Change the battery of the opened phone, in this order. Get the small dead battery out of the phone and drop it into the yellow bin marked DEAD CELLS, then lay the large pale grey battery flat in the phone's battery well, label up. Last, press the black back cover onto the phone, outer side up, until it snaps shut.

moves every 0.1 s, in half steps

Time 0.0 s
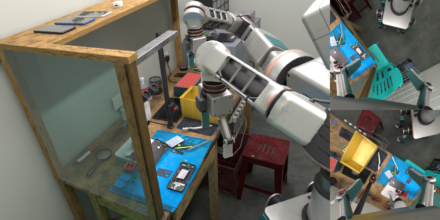C532 R524637532500600500528500404144e584606580 L527637413500600500528500404144e571586342

hold
R500506500 L500506500
R497520499501500497500e503504497 L497520499501500497500e497510497
R496538499e502514495 L496540499e489522493
R493556498e502528495 L493560498e481538490
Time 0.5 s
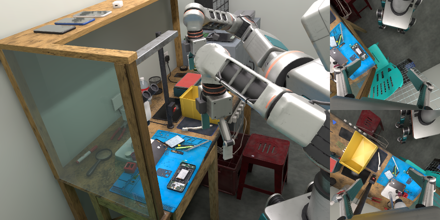C532 R524640532501600500528500404144e584606580 L527640413501600500528500404144e570587342

R493566498501500497500e503540497 L493572498501500497500e476546485
R497566499e501546496 L497570499501500497500e473552484
R499562498501500497500e502546495 L499564498e471554483
R497558499e504544492 L497560499e469554483
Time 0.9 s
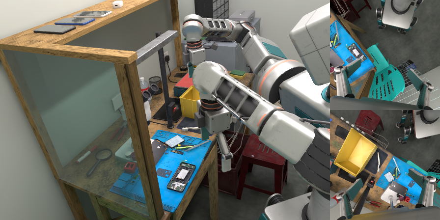C532 R523651532502600501528500404144e584613580 L526651413502600501528500404144e566595339

R498556501e507542491 L498558501499500498500e467556484
R500554500499500498500e511540490 L500554500e468554486
R501554502e515538488 L503554501e468556486
R502556499e518536485 L502554499e469554483
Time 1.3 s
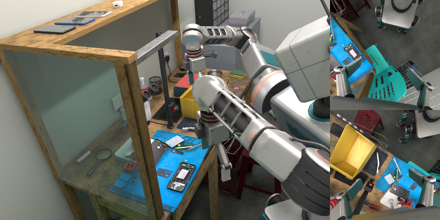C532 R522660532503600501528500404144e585620578 L525660413503600501528500404144e560604337

R503556501500500500500e526532482 L503554501500500500500e467556484
R504552501e533528478 L503548501501500502500e471552485
R505544502499500503500e539520472 L505540502499500503500e474546488
R507530502499500504500e544510468 L506526500499500504500e482534491
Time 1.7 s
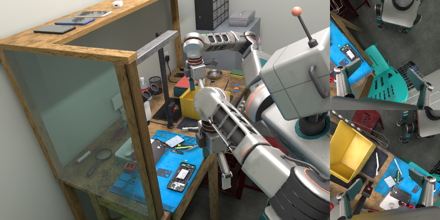C532 R523669532502600501528500404144e590625575 L526669413502600501528500404144e556613334

Re543494470 L507510502498500505500
R504502501499500504500 L504498501
hold
hold
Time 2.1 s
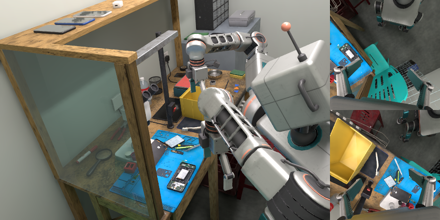C532 R524669532499600500528500404144e596625571 L527669413499600500528500404144e555614334

hold
hold
R500502500 L500502500
R500504494499494498496
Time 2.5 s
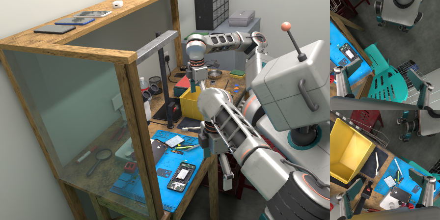C532 R524670532500600500528500404144e596625571 L527669413500600500528500404144e555614334

R498508482499482498500
R491516457500460500483
R487524426500432500500
R481532398500408500484
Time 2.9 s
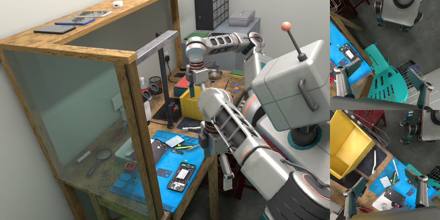C532 R523672526500600500545500411126e591625572 L527669413500600500528500404144e555614334

R479538380500390500500
R476542371498382501485
R477542368497378499500
R474544367497376499488
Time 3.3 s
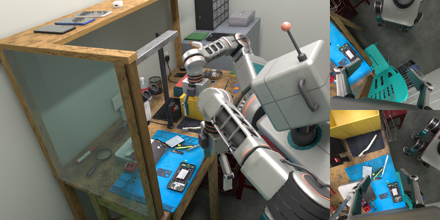C532 R519678507500600501589500454099e573623569 L527669413500600500528500404144e555614334

R470546366497374499500
R463550365496372499491
R457554365496370499500
R453556366493370498491
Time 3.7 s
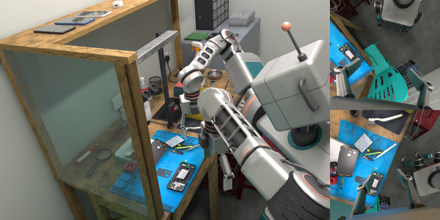C532 R513685486501600502598499522078e556612557 L527670413500600500528500404144e555614334

R451556367493372498500
R452558377494378500495
R453562398494396500500e406500414
R457566426496420501500e420514437
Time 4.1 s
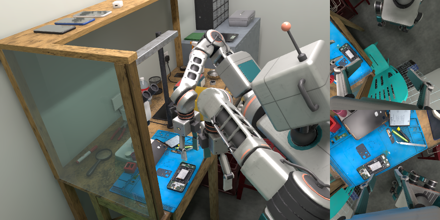C532 R506694466501600501563498578064e539607540 L527670413500600500528500404144e555615334

R461570461496450501500
R466566487
R475554500
R480538505498496501500
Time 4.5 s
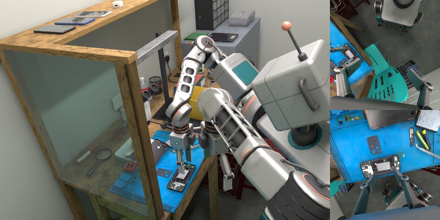C532 R500705462501600500544499590064e530611535 L527670413500600500528500404144e555614334

R491522503
hold
hold
hold
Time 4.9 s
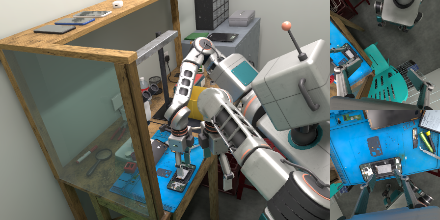C532 R499707462501600500544500590064e529612535 L527670413500600500528500404144e555614334

R494516502500502500500
R489530504501504502500
R487544505
R488546502500504500500
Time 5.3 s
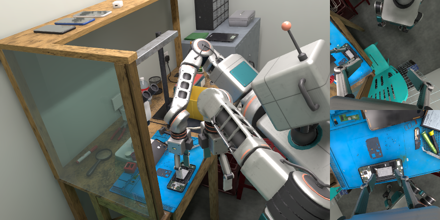C532 R497712463500600500545500589064e527613534 L527670413500600500528500404144e555615334

R492538501
R496528501498502501500
R498516501
hold
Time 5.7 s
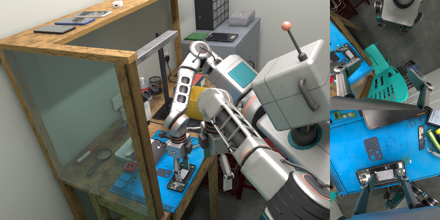C532 R497716463500600499546500589064e525615534 L527670413500600500528500404144e555614334

hold
R500502500500500500495
hold
hold
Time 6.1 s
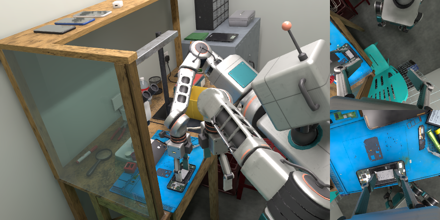C532 R497716463500600499546501589060e526615534 L527670413500600500528500404144e555615334

hold
R500504500500500500490
R500504500500500500490
R500504500502500499490
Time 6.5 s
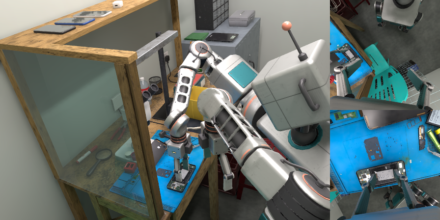C532 R497716463500600499546501589059e526615534 L527670413500600500528500404144e555615334

hold
hold
hold
R500494500
R501482502
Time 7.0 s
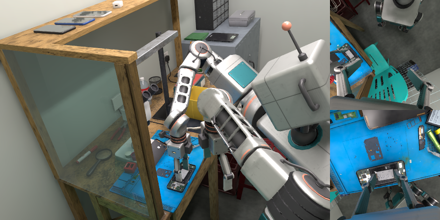C532 R497716463500600500546500589059e525615534 L527670413500600500528500404144e555615334

R504462511500506500500
R509444525500512500500
R520440552500526500500
R530444579500540500500e572504583
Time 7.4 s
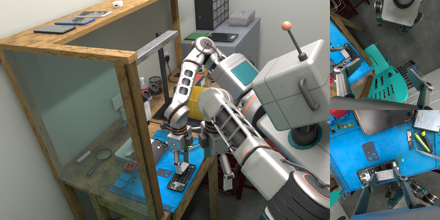C532 R498709466500600500551500586059e531613538 L527669413500600500528500404144e555614334

R539450605500554500500e588522605
R545454622502564499500
R548456631501568497500
R550460631503568497500e605576611
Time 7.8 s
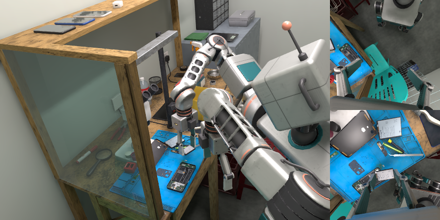C532 R505700487499600498579502562059e546618556 L527670413500600500528500404144e555614334

R546464619503562497500e586602601
R542470606504556499500e564622586
R535472594504550499500e543632568
R530476579504542499500e529614547
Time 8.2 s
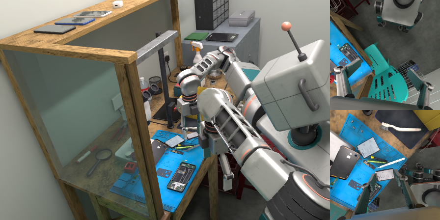C532 R512695504499600498594502535059e559638572 L527670413500600500528500404144e555615334

R525480565503534497500e527576529
R521484554505530496500e537532521
R520484552504528499500e546502511
R520486552504526499500e559484511
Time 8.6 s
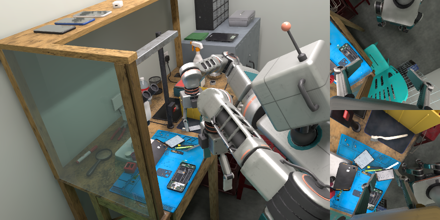C532 R515692512500600499598500519059e565648577 L527670413500600500528500404144e555615334

R525482565502532499500e586470510
R532474586502544499500
R540466609500556500500
R548460625500564500500
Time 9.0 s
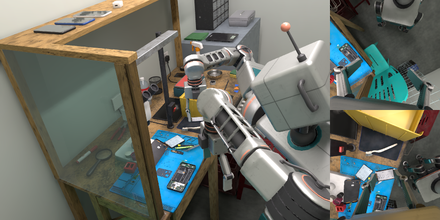C532 R520688526500600499600500495059e582642578 L527670413500600500528500404144e555615334

R550460631500568500500
R551464633502570499500
R554470634502570499500e619474471
R556478635504570499500e608482470
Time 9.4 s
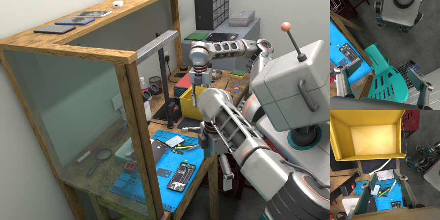C532 R529682547499600499590500457059e605636575 L527670413500600500528500404144e555615334

R560488634502570499500
R559498632503568497500
R554514617501562497500
R544536595503548497500
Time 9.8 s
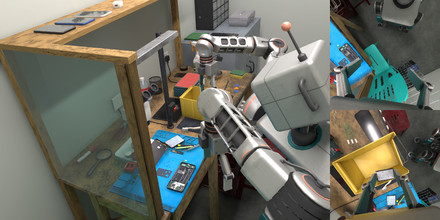C532 R538683568500600498569499428059e620634570 L527670413500600500528500404144e555615334

R530560566504534499500
R515580537e520544508
R506584517502508499500
R501570504
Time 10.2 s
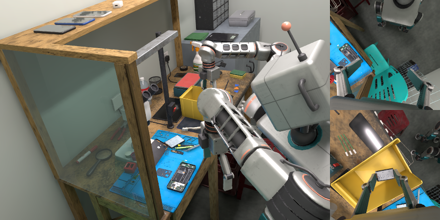C532 R541695574500600499560499420059e624640570 L527670413500600500528500404144e555615334

R500548500
R499526498
R500510500500500500515
hold
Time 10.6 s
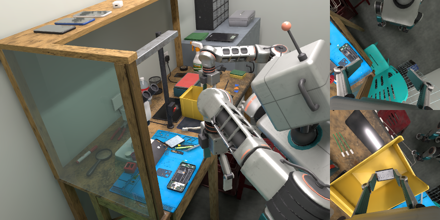C532 R541699574500600500560499420059e625643571 L527670413500600500528500404144e555615334

R500500500
hold
hold
hold
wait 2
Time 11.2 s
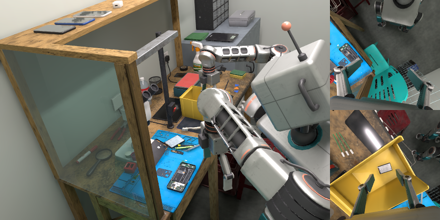C532 R541699574500600499560499420074e624643571 L527670413500600500528500404144e555615334

R500488500
R500474500
R500446500
R499424496501500502500
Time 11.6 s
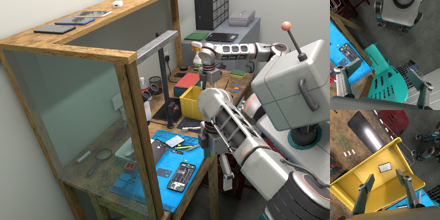C532 R541696574500600499560499420074e624641570 L527670413500600500528500404144e555615334

R491414482499500503500e491466493
R483420459496500506500
R470444428493500509500
R460468404490500514500
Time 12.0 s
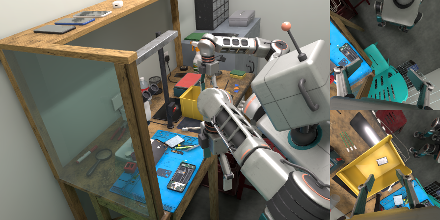C532 R538682567497600498560500420074e622637570 L527670413500600500528500404144e555615334

R449492386487500517500
R443508380485500518500e450566539
R436528385483500519500e438576541
R430544391483500519500e430578537
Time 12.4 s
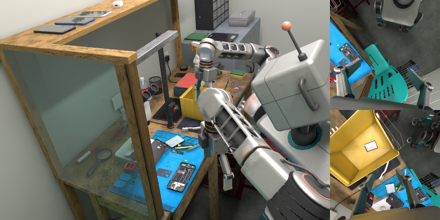C532 R529684549487599491560500420074e615645575 L527670413500600500528500404144e555614334

R424558398483500519500e431576533
R421566403485500518500e433568526
R418570406486500520500e435558519
R418570412486500520500e440548515
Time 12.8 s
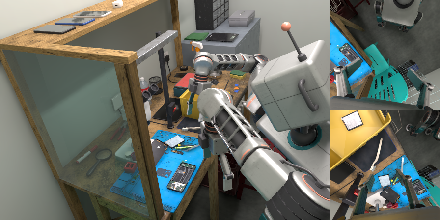C532 R516694533478596483560500420074e604656580 L527670413500600500528500404144e555615334

R415568426485500518500e438538511
R412564444486500515500e437528507
R411560464489500512500
R414554479493500511500
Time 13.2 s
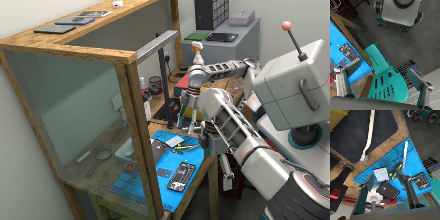C532 R502705524470593477560499420074e593661581 L527670413500600500528500404144e555615334

R431542490
R451530498498500505500
R473518501
R485510501
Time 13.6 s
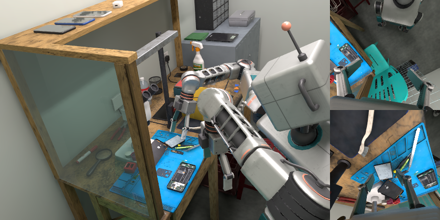C532 R494709523468592475560499420074e587662582 L527670413500600500528500404144e555614334

hold
hold
hold
R499518503501500502497
R499534504
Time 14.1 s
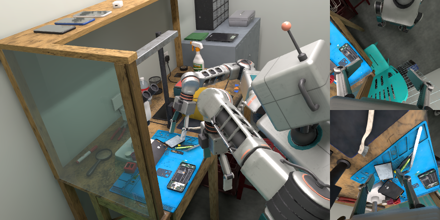C532 R494710523468591476560500420073e587662582 L527670413500600500528500404144e555615334

R499540504
R501534502
hold
R500510500
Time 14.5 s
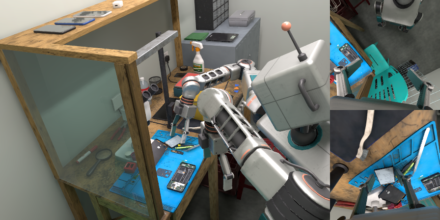C532 R494716524467591476560500420071e588662582 L527670413500600500528500404144e555615334

hold
hold
hold
R500500500498500501485
hold
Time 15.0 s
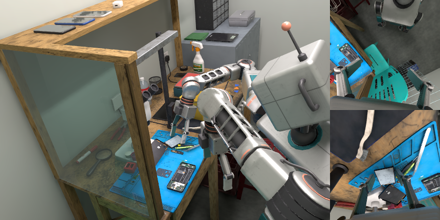C532 R494716524467591476560500420071e588662582 L527670413500600500528500404144e555615334

hold
R500500500
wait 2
R502492499500500500490
R505482496e500506500
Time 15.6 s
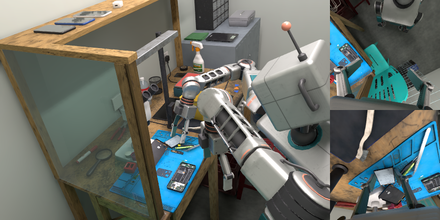C532 R494716524467591475560500420062e588662582 L527670413500600500528500404144e555615334

R511468483502498499500
R517458469502494499500
R523460439502484499500
R529470409500474500500
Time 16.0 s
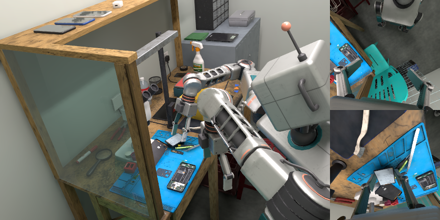C532 R495711521467591475561500421062e587662582 L527670413500600500528500404144e555615334

R533482382499466498500
R532490368499462498500
R525494360499460498500
R515496357500460500500
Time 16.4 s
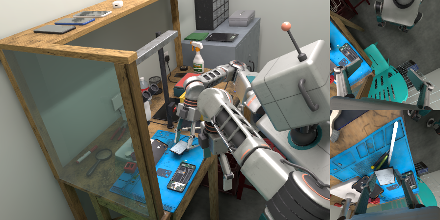C532 R500708500474592470576501435062e574662581 L527670413500600500528500404144e555615334

R505500356498462501500
R494502362498464501500
R490510381496472501500
R491516403496480501500e404510455
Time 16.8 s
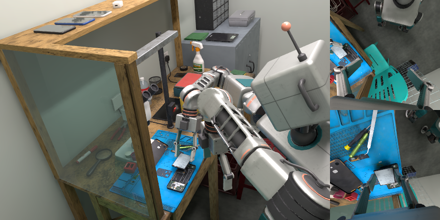C532 R500708478481592465588500452062e551665574 L527670413500600500528500404144e555615334

R493520432498488501500
R496516459
R497512480
R497506492
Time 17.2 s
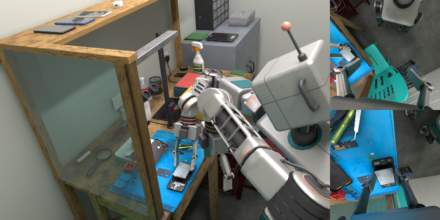C532 R499711469482591464590500457062e542666570 L527670413500600500528500404144e555615334

R499502498498500501500
hold
R500500500
hold
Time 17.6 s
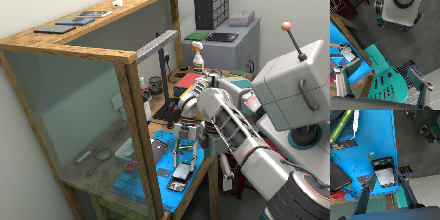C532 R499711468482591463590500457062e542666570 L527670413500600500528500404144e555615334

R499502498503500497500
R501508497509500495500
R501512496513502493500
R501514497
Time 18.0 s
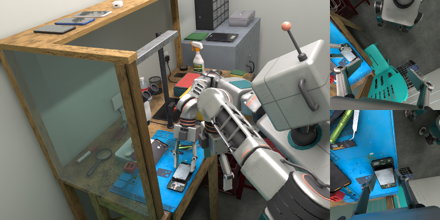C532 R499713468484593466590500457062e540666568 L527670413500600500528500404144e555615334

R499512498
R500508500502500499500
R500506500
hold
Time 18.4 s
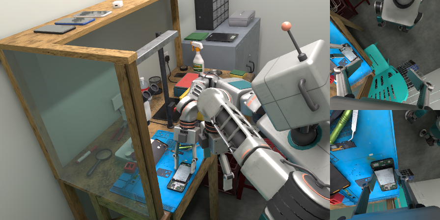C532 R499714468485594468590500456062e538666567 L527670413500600500528500404144e555615334

R500502500500500500510
R500500500500500500508
hold
hold
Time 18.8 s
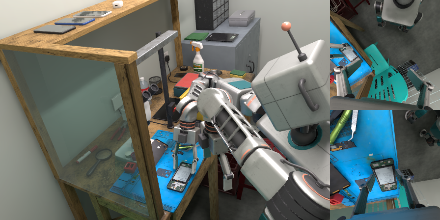C532 R499714468485594468590500456070e538666567 L527670413500600500528500404144e555615334

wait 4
R500492500500500500504
R501480502500500500511
R495464510505500502500
R489452523512502504506
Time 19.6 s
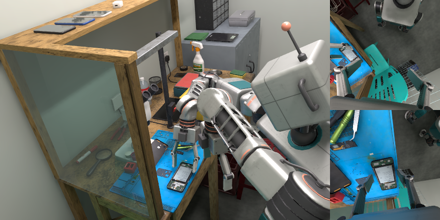C532 R499712468485594469590500456081e537666567 L527670413500600500528500404144e555615334

R476452551527502512500
R463458577542504517500
R452468604555506523500e482466485
R444476617562508525500
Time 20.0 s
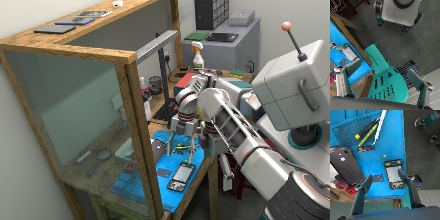C532 R494705479477596487589515456086e535662565 L527670413500600500528500404144e555615334

R435484616559508524500
R428488608552506520500
R423496589536504513500
R425502569522502507500
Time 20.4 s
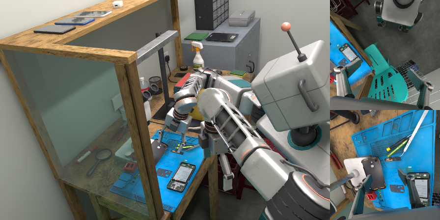C532 R484703496466593515584537461086e534659564 L527670413500600500528500404144e555615334

R436506548
R454506531505502502500
R472504518
hold
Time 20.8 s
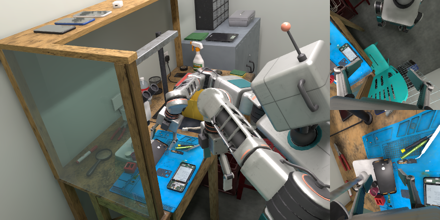C532 R475703502465592519583540462086e534659564 L527670413500600500528500404144e555615334

hold
hold
hold
R495516504501500502497
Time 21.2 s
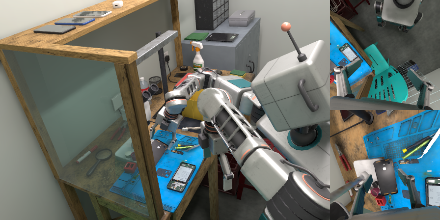C532 R474704503465591519583540462086e534660564 L527670413500600500528500404144e555615334

R488534508501502504500
R482546510
R481548511
R486536507
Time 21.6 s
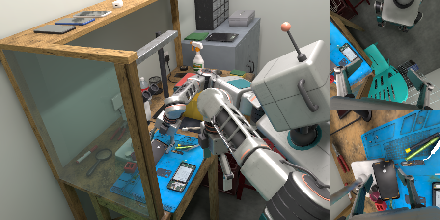C532 R472710504464591520582542461083e535662565 L527670413500600500528500404144e555615334

R491526505
hold
hold
R498502501
hold
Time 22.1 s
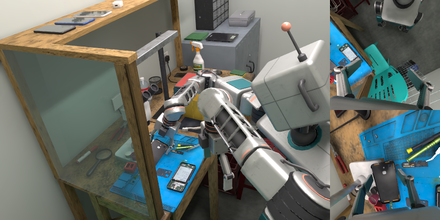C532 R471713505464591520582542461084e535663565 L527670413500600500528500404144e555615334

R498502501501500502487
hold
hold
hold
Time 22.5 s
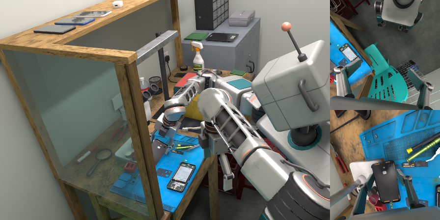C532 R471713505463591520582542461076e535663565 L527670413500600500528500404144e555615334

hold
R498502501500500500492
hold
hold
R500496500 L496506489507494502497e494518472
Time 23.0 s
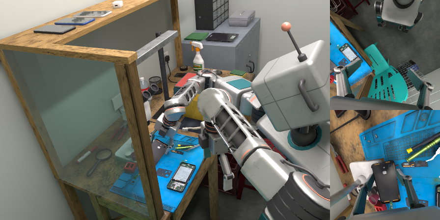C532 R471713505463591520582542461075e535663565 L527670413500600500528500404144e555615334

R506490498 L490512472514486504489e488544441
R516476490 L478524442528470507500e492576386
R532466482499498498500 L470536415539458509490e504606344
R553462471501496496500 L460546393551446507500e529630312
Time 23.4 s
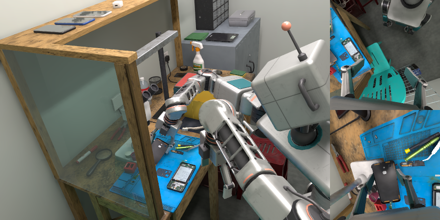C532 R473710504463591520582542461075e535662565 L524673406496599512540512409124e553624320

R575462459500492494500 L458548381559440505492
R587462446501488491500 L458546387564438501500
R588462437502484489500 L460542404567438498495
R568454429502476482500 L463528443571440492500
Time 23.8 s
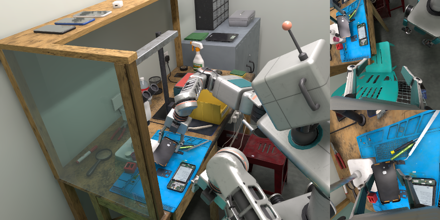C532 R485703496465592518586539466075e533659563 L517680388485590542566540436110e563648290

R549444421502468476500e448450448 L469510485576442486496
R526430412501460472500e442442438 L476492528578446481500
R512422407500454470500 L479484554582448475495
R502418404500450470500 L479478567585452470500
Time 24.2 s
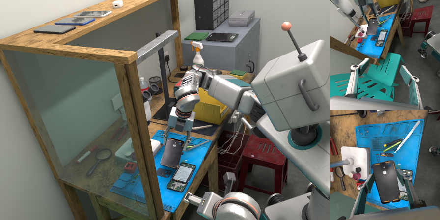C532 R491693483475596513595527485075e524651554 L512680389475568569584551480101e572671280

R500416403498450471500 L482474574588458467496
R500414403496450472500 L482472574589464464500
R500416403494450472500 L482472574590472462495
R499418407491450475500 L485472571590478460500
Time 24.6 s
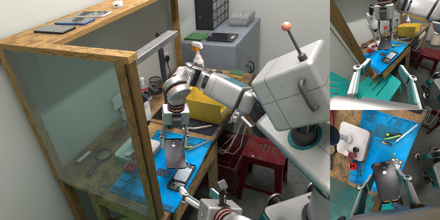C532 R491680467488599507599511512075e516641541 L510676401467535588592533521092e575692282

R499424413490454478500 L485474565584484462500
R499440432491464482500 L489480553568490470500
R500458451493474487500 L492484539550494478500
R499476473495484493500 L495492523530498487500
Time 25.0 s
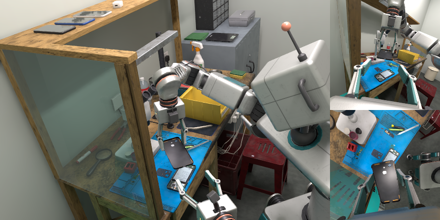C532 R491669455499600501594501533075e512634530 L507673410465505593593504535092e577711291

hold
hold
hold
hold
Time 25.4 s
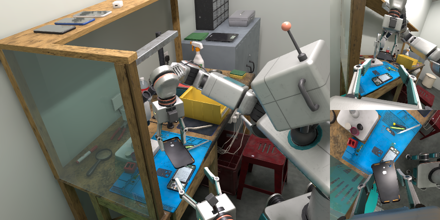C532 R491668453500600500593500537075e512633529 L507672411464500593593499536092e577715293

hold
L495500515498500501496
L489500529
L482498551499500503500
L475500562
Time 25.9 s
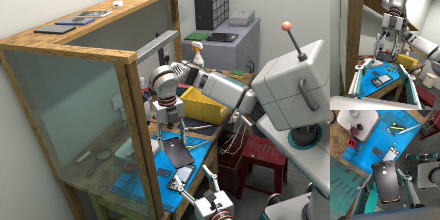C532 R491668453500600500593500537075e512633529 L506672415464500593593500536088e574714296

L475500566
L476500564
L480500552
L486500539
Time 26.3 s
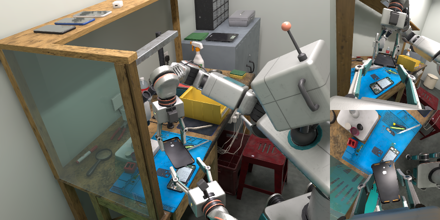C532 R491668453500600500593500537075e512633529 L502672425465500594594501535088e567714304

L491500522
L496500512
hold
hold
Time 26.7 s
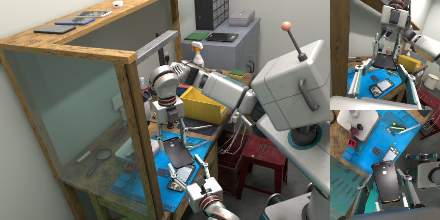C532 R491668453500600500593500537075e512633529 L501672428464500593593500536088e565714306

hold
L500500500500500500482
hold
hold
hold
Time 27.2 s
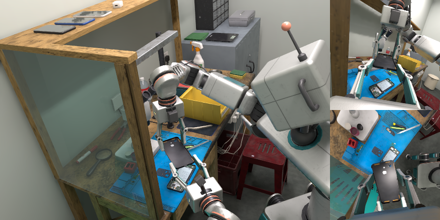C532 R491668453500600500593500537075e512633529 L501672428464500593593500536076e565714306

hold
hold
L500500500500500500490
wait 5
R500500500500500500526
hold
hold
hold
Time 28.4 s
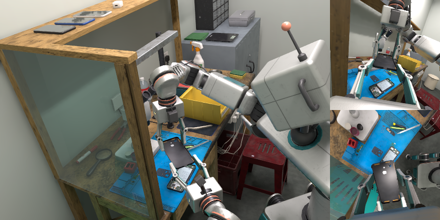C532 R491668453500600500593500537075e512633529 L501672428464500593593500536076e565714306

hold
hold
hold
hold
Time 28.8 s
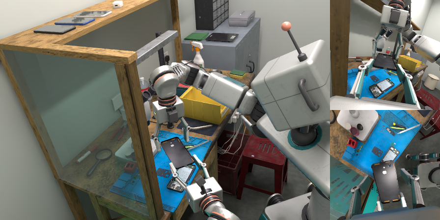C532 R491668453500600500593500537102e512633529 L501672428464500593593500536076e565714306

R501500497 L500500500498500507500
R502500495 L500500500493500517500
R504500492 L500500500484498539500
R506502487 L500500500475500566500
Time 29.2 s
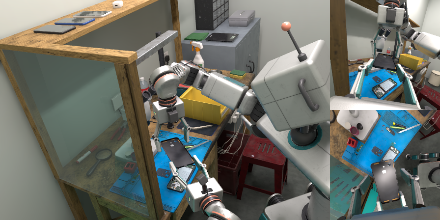C532 R491668453500600500593500537102e512633529 L501672428464500593592514536076e565714306

R509502482 L500500500464500591500e494458470
R511504477 L500500500458500610500
R510504475 L500500500453500620500
R512502474 L500500500451500625500
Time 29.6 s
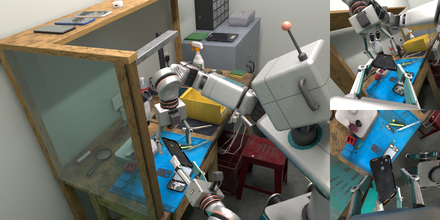C532 R493668449500600500593500537102e510633526 L501672428464500593566570526076e564707301

R510502475 L500500500449500626500
R511502477500502500500 L499500498450500628500
R510502480 L500500500450500628500e492436471
R507502485 L499500498450500628500
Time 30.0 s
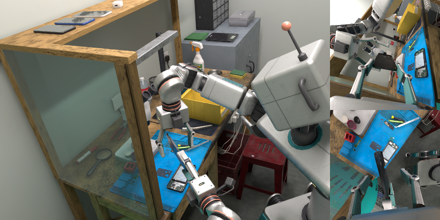C532 R495669446500600500593500536102e509633523 L501672428464500593511599505076e563698296

R505500490 L500500500450500628500
R502500495 L500500500449500626500
L500500500449500626500
L500500500449500626500
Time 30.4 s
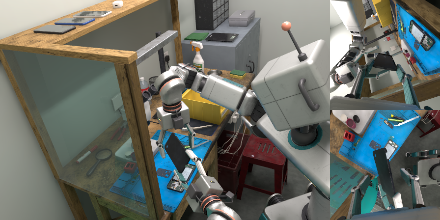C532 R495669444500600500593500536102e508633522 L501672428464500593438574476076e562687293

L500500500452500623500e492412484
L500500500455500618500
L502500499461502601500
L502500499469502575500
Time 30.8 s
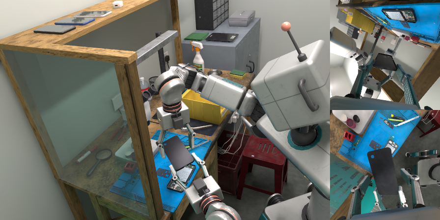C532 R495669444500600500593500536102e508634522 L501672428464499593408516465076e561676291

L502498499481500547500
L500498500490500525500
hold
hold
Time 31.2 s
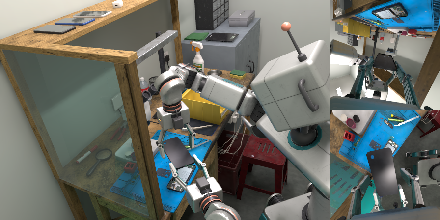C532 R495669444500600500593500536102e508634522 L501672428464500593407500464076e561674290

hold
R496498501498500501488
R492498501498500501469
hold
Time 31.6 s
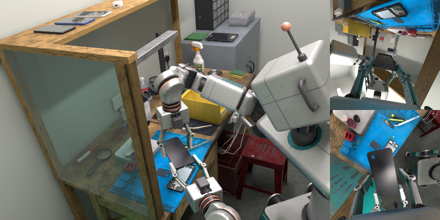C532 R495668445500600499593501536091e508634522 L501672428464500593407499464076e560673291

R494500500
hold
hold
R498500501500502500491
hold
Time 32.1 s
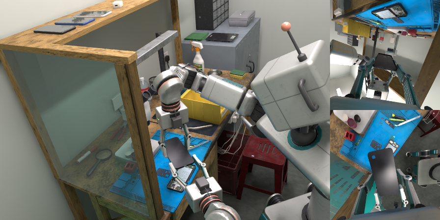C532 R494668445500600499593501536076e508634522 L501672428464500593407500464076e560674291

hold
hold
L502500499500500500516
hold
hold
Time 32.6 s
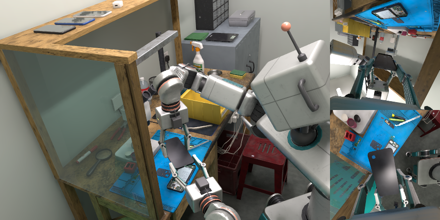C532 R494668445500600499593501536076e508634522 L501672428464500593407500464078e560673291

hold
hold
hold
R498500505 L504500492
R495500515 L509500478
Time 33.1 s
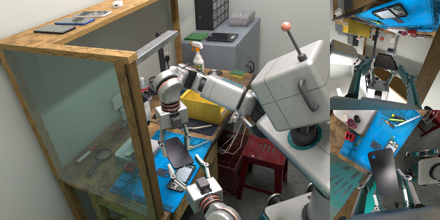C532 R494668445500600499594501535076e508634522 L501672427464500593407500464092e561673290

R492502531500492500500 L518500454
R493508545500482500500 L529500426
R503520550500458500500 L532498417
R517534543501430502500 L531500425
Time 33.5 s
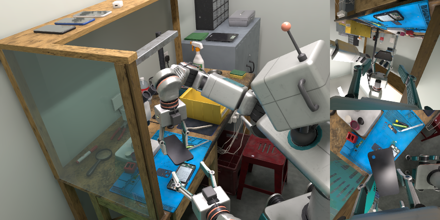C532 R493670451500600499590501543076e511635528 L504672418464500593407500464092e568668283

R535546528503402501500 L520500448
R548556517503384501500 L512500473
R555560510502374499500
R558564509500370500500
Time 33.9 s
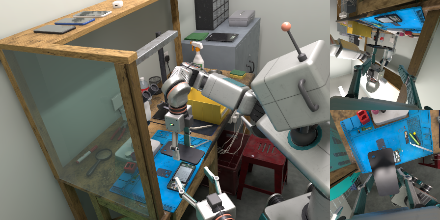C532 R500679455499600500543501590076e513638534 L507672411464500593407500464092e574662278

R560564508500368500500
R560564507500368500500
R561562506502368499500
R560562507502368499500
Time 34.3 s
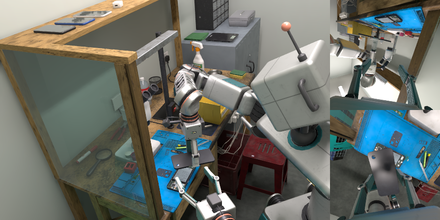C532 R510689456499600500472500596076e514642538 L507672411464500593407500464092e574662278

R560560507501372497500
R555558506499376498500
R549552506499394498500e505514513
R535540504500418500500e503508509
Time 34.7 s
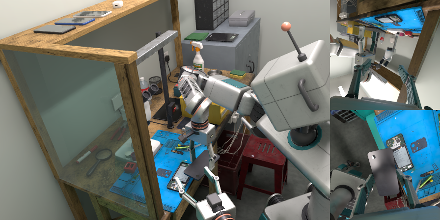C532 R519699457500600500419500558076e514645540 L507672412464500593407500464092e574662278

R524524502500448500500e503502508
R513512500500472500500
hold
hold
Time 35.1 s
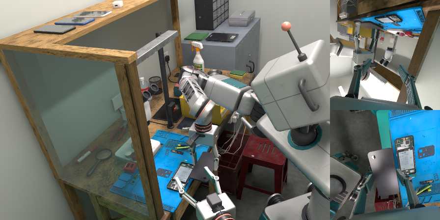C532 R521701457500600500410500543076e514645540 L507672412464500593407500464092e574662279

R500500500
hold
R496500501
R480506503501500502500
R457516505501500504500
R424530506505500507500
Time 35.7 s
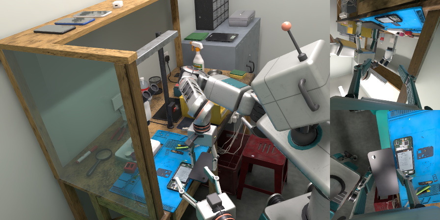C532 R518702457499600500410499543076e514645541 L507672412464500593407500464092e574662279

R398540506506500511500
R391548509508500510500
R400550512506500511500
R428544513
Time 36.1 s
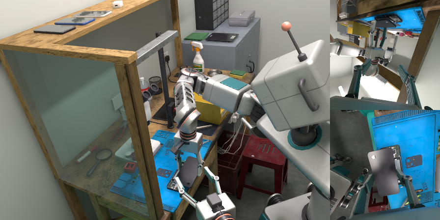C532 R502709458495600503410494543076e513648540 L507672412464500593407500464092e574662279

R455534512
R477520508
R491510505501500502500
hold
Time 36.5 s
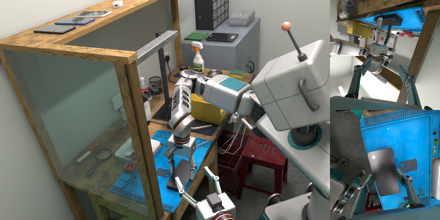C532 R497713460493600504410492543076e513650541 L507672412464500593407500464092e574662278

R500500500
hold
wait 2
R500506500
R497512499
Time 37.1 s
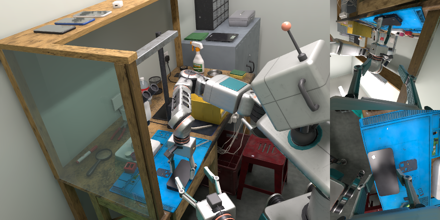C532 R497713460493600504410492543076e513650541 L507672411464500593407500464092e574662279

R496514499
R492512501
R492508503496500495500
R492508503494500489500
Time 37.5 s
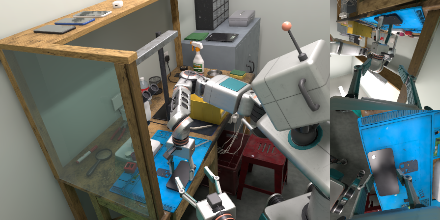C532 R496715460495600503410494543076e513651541 L507672412464500593407500464092e574662279

R494510502493500487500
R496510501495500491500
hold
R499508503499500498500
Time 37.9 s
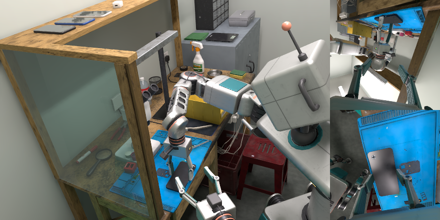C532 R495716460500600500410500543076e514653542 L507672412464500593407500464092e574662279

hold
hold
hold
R500500500500500500500
hold
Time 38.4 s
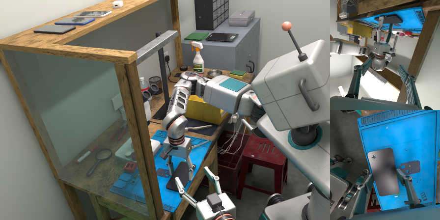C532 R495716460501600500410501543076e514653542 L507672411464500593407500464092e574662279

hold
hold
R500500500500500500500
hold
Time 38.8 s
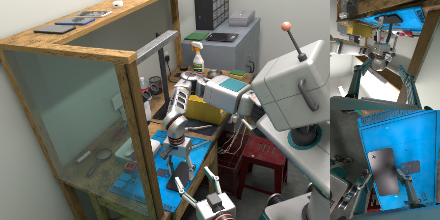C532 R495716460501600500410501543076e514653542 L507672412464500593407500464092e574662279

hold
hold
R500500500500500500510
hold
hold
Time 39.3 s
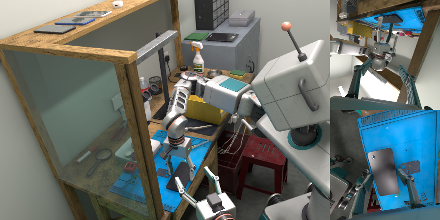C532 R495716460501600500410501543086e514653542 L507672412464500593407500464092e574662278

hold
hold
R500496500501500502500
R500490500
R500482500
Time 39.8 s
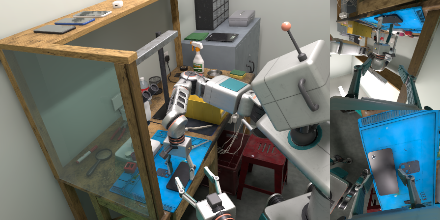C532 R495715460500600500410500543086e514652542 L507672411464500593407500464092e574662278

R499480498
R499484498
hold
hold
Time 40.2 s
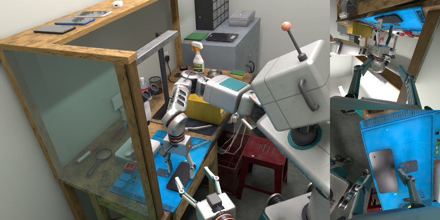C532 R495712460500600500410500543086e514651542 L507672411464500593407500464092e574662279

R500500500500500500464
hold
hold
hold
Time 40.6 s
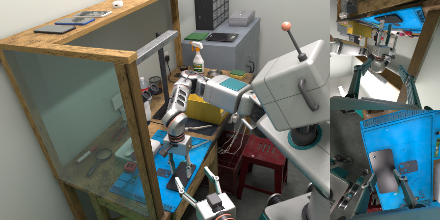C532 R495712460500600500410500543058e514651542 L507672412464500593407500464092e574662278

hold
hold
R500500500500500500470
hold
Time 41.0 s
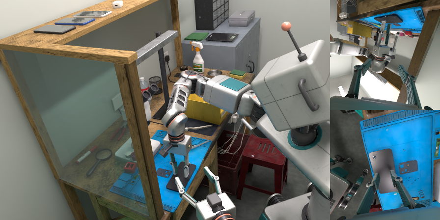C532 R495712460500600500410500543025e514651542 L507672412464500593407500464092e574662279

hold
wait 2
R500504500
R500508500
R500512500
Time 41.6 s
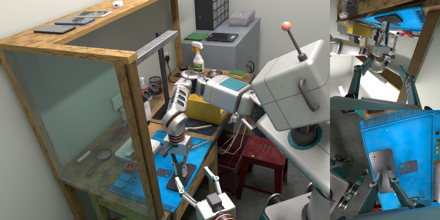C532 R495713460500600500410500543020e514651542 L507672411464500593407500464092e574662279

R500510500
R500508500
hold
hold
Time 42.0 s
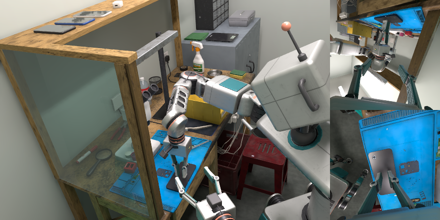C532 R495714460500600500410500543020e514652542 L507672412464500593407500464092e574662279

hold
hold
R501504502
R501508502
R500514500
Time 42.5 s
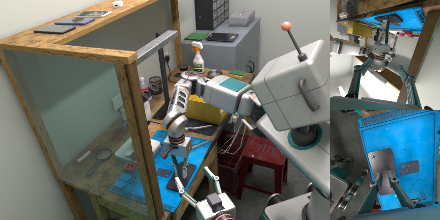C532 R495715460500600500410500543020e514652542 L507672412464500593407500464092e574662279

R500518500
R500522500
R500528500
R500530500
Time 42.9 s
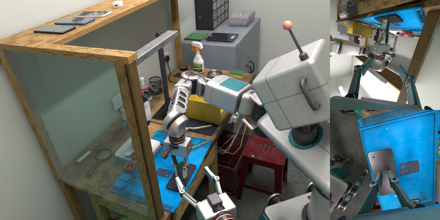C532 R495715460500600500410500543020e514653542 L507672411464500593407500464092e574662279

hold
hold
hold
hold
hold
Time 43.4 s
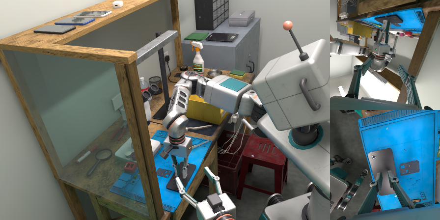C532 R495715460500600500410500543020e514653542 L507673411464500593407500464092e574662279

R500520500
R500508500500500500504
R504484499
R511458494500500500529
R528426484
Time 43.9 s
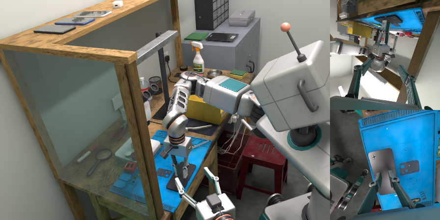C532 R496714460500600500410500543033e514652542 L507673412464500593407500464092e573662278

R546402473500500500540
R564402465500500500530
R571408462502500499528
R564426465
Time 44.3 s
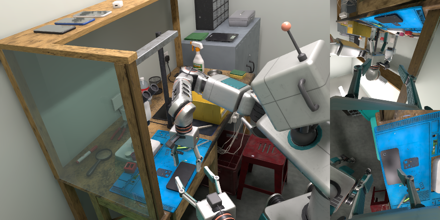C532 R504698455499600500410499543090e513644538 L507672412464500593407500464092e574662278

R550446474
R529470486499500498500
R513488493
hold
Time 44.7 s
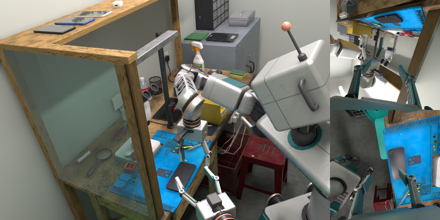C532 R510691452499600500410499543090e512640535 L507672412464500593407500464092e574662279

hold
hold
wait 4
R498504501
hold
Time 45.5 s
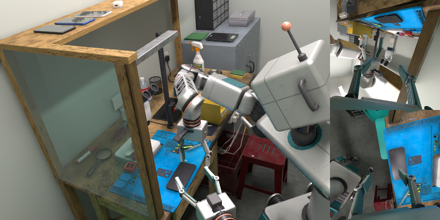C532 R510691452500600500410500543090e512640535 L507672411464500593407500464092e574662278

hold
hold
hold
hold
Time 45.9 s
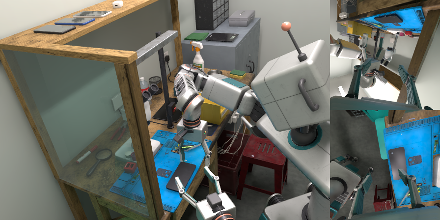C532 R510691452500600500410500543090e512640535 L507672412464500593407500464092e574662279

hold
hold
hold
hold
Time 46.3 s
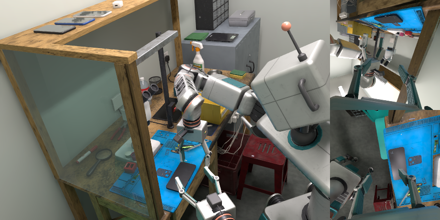C532 R510691452500600500410500543090e512640535 L507672412464500593407500464092e574662279

done
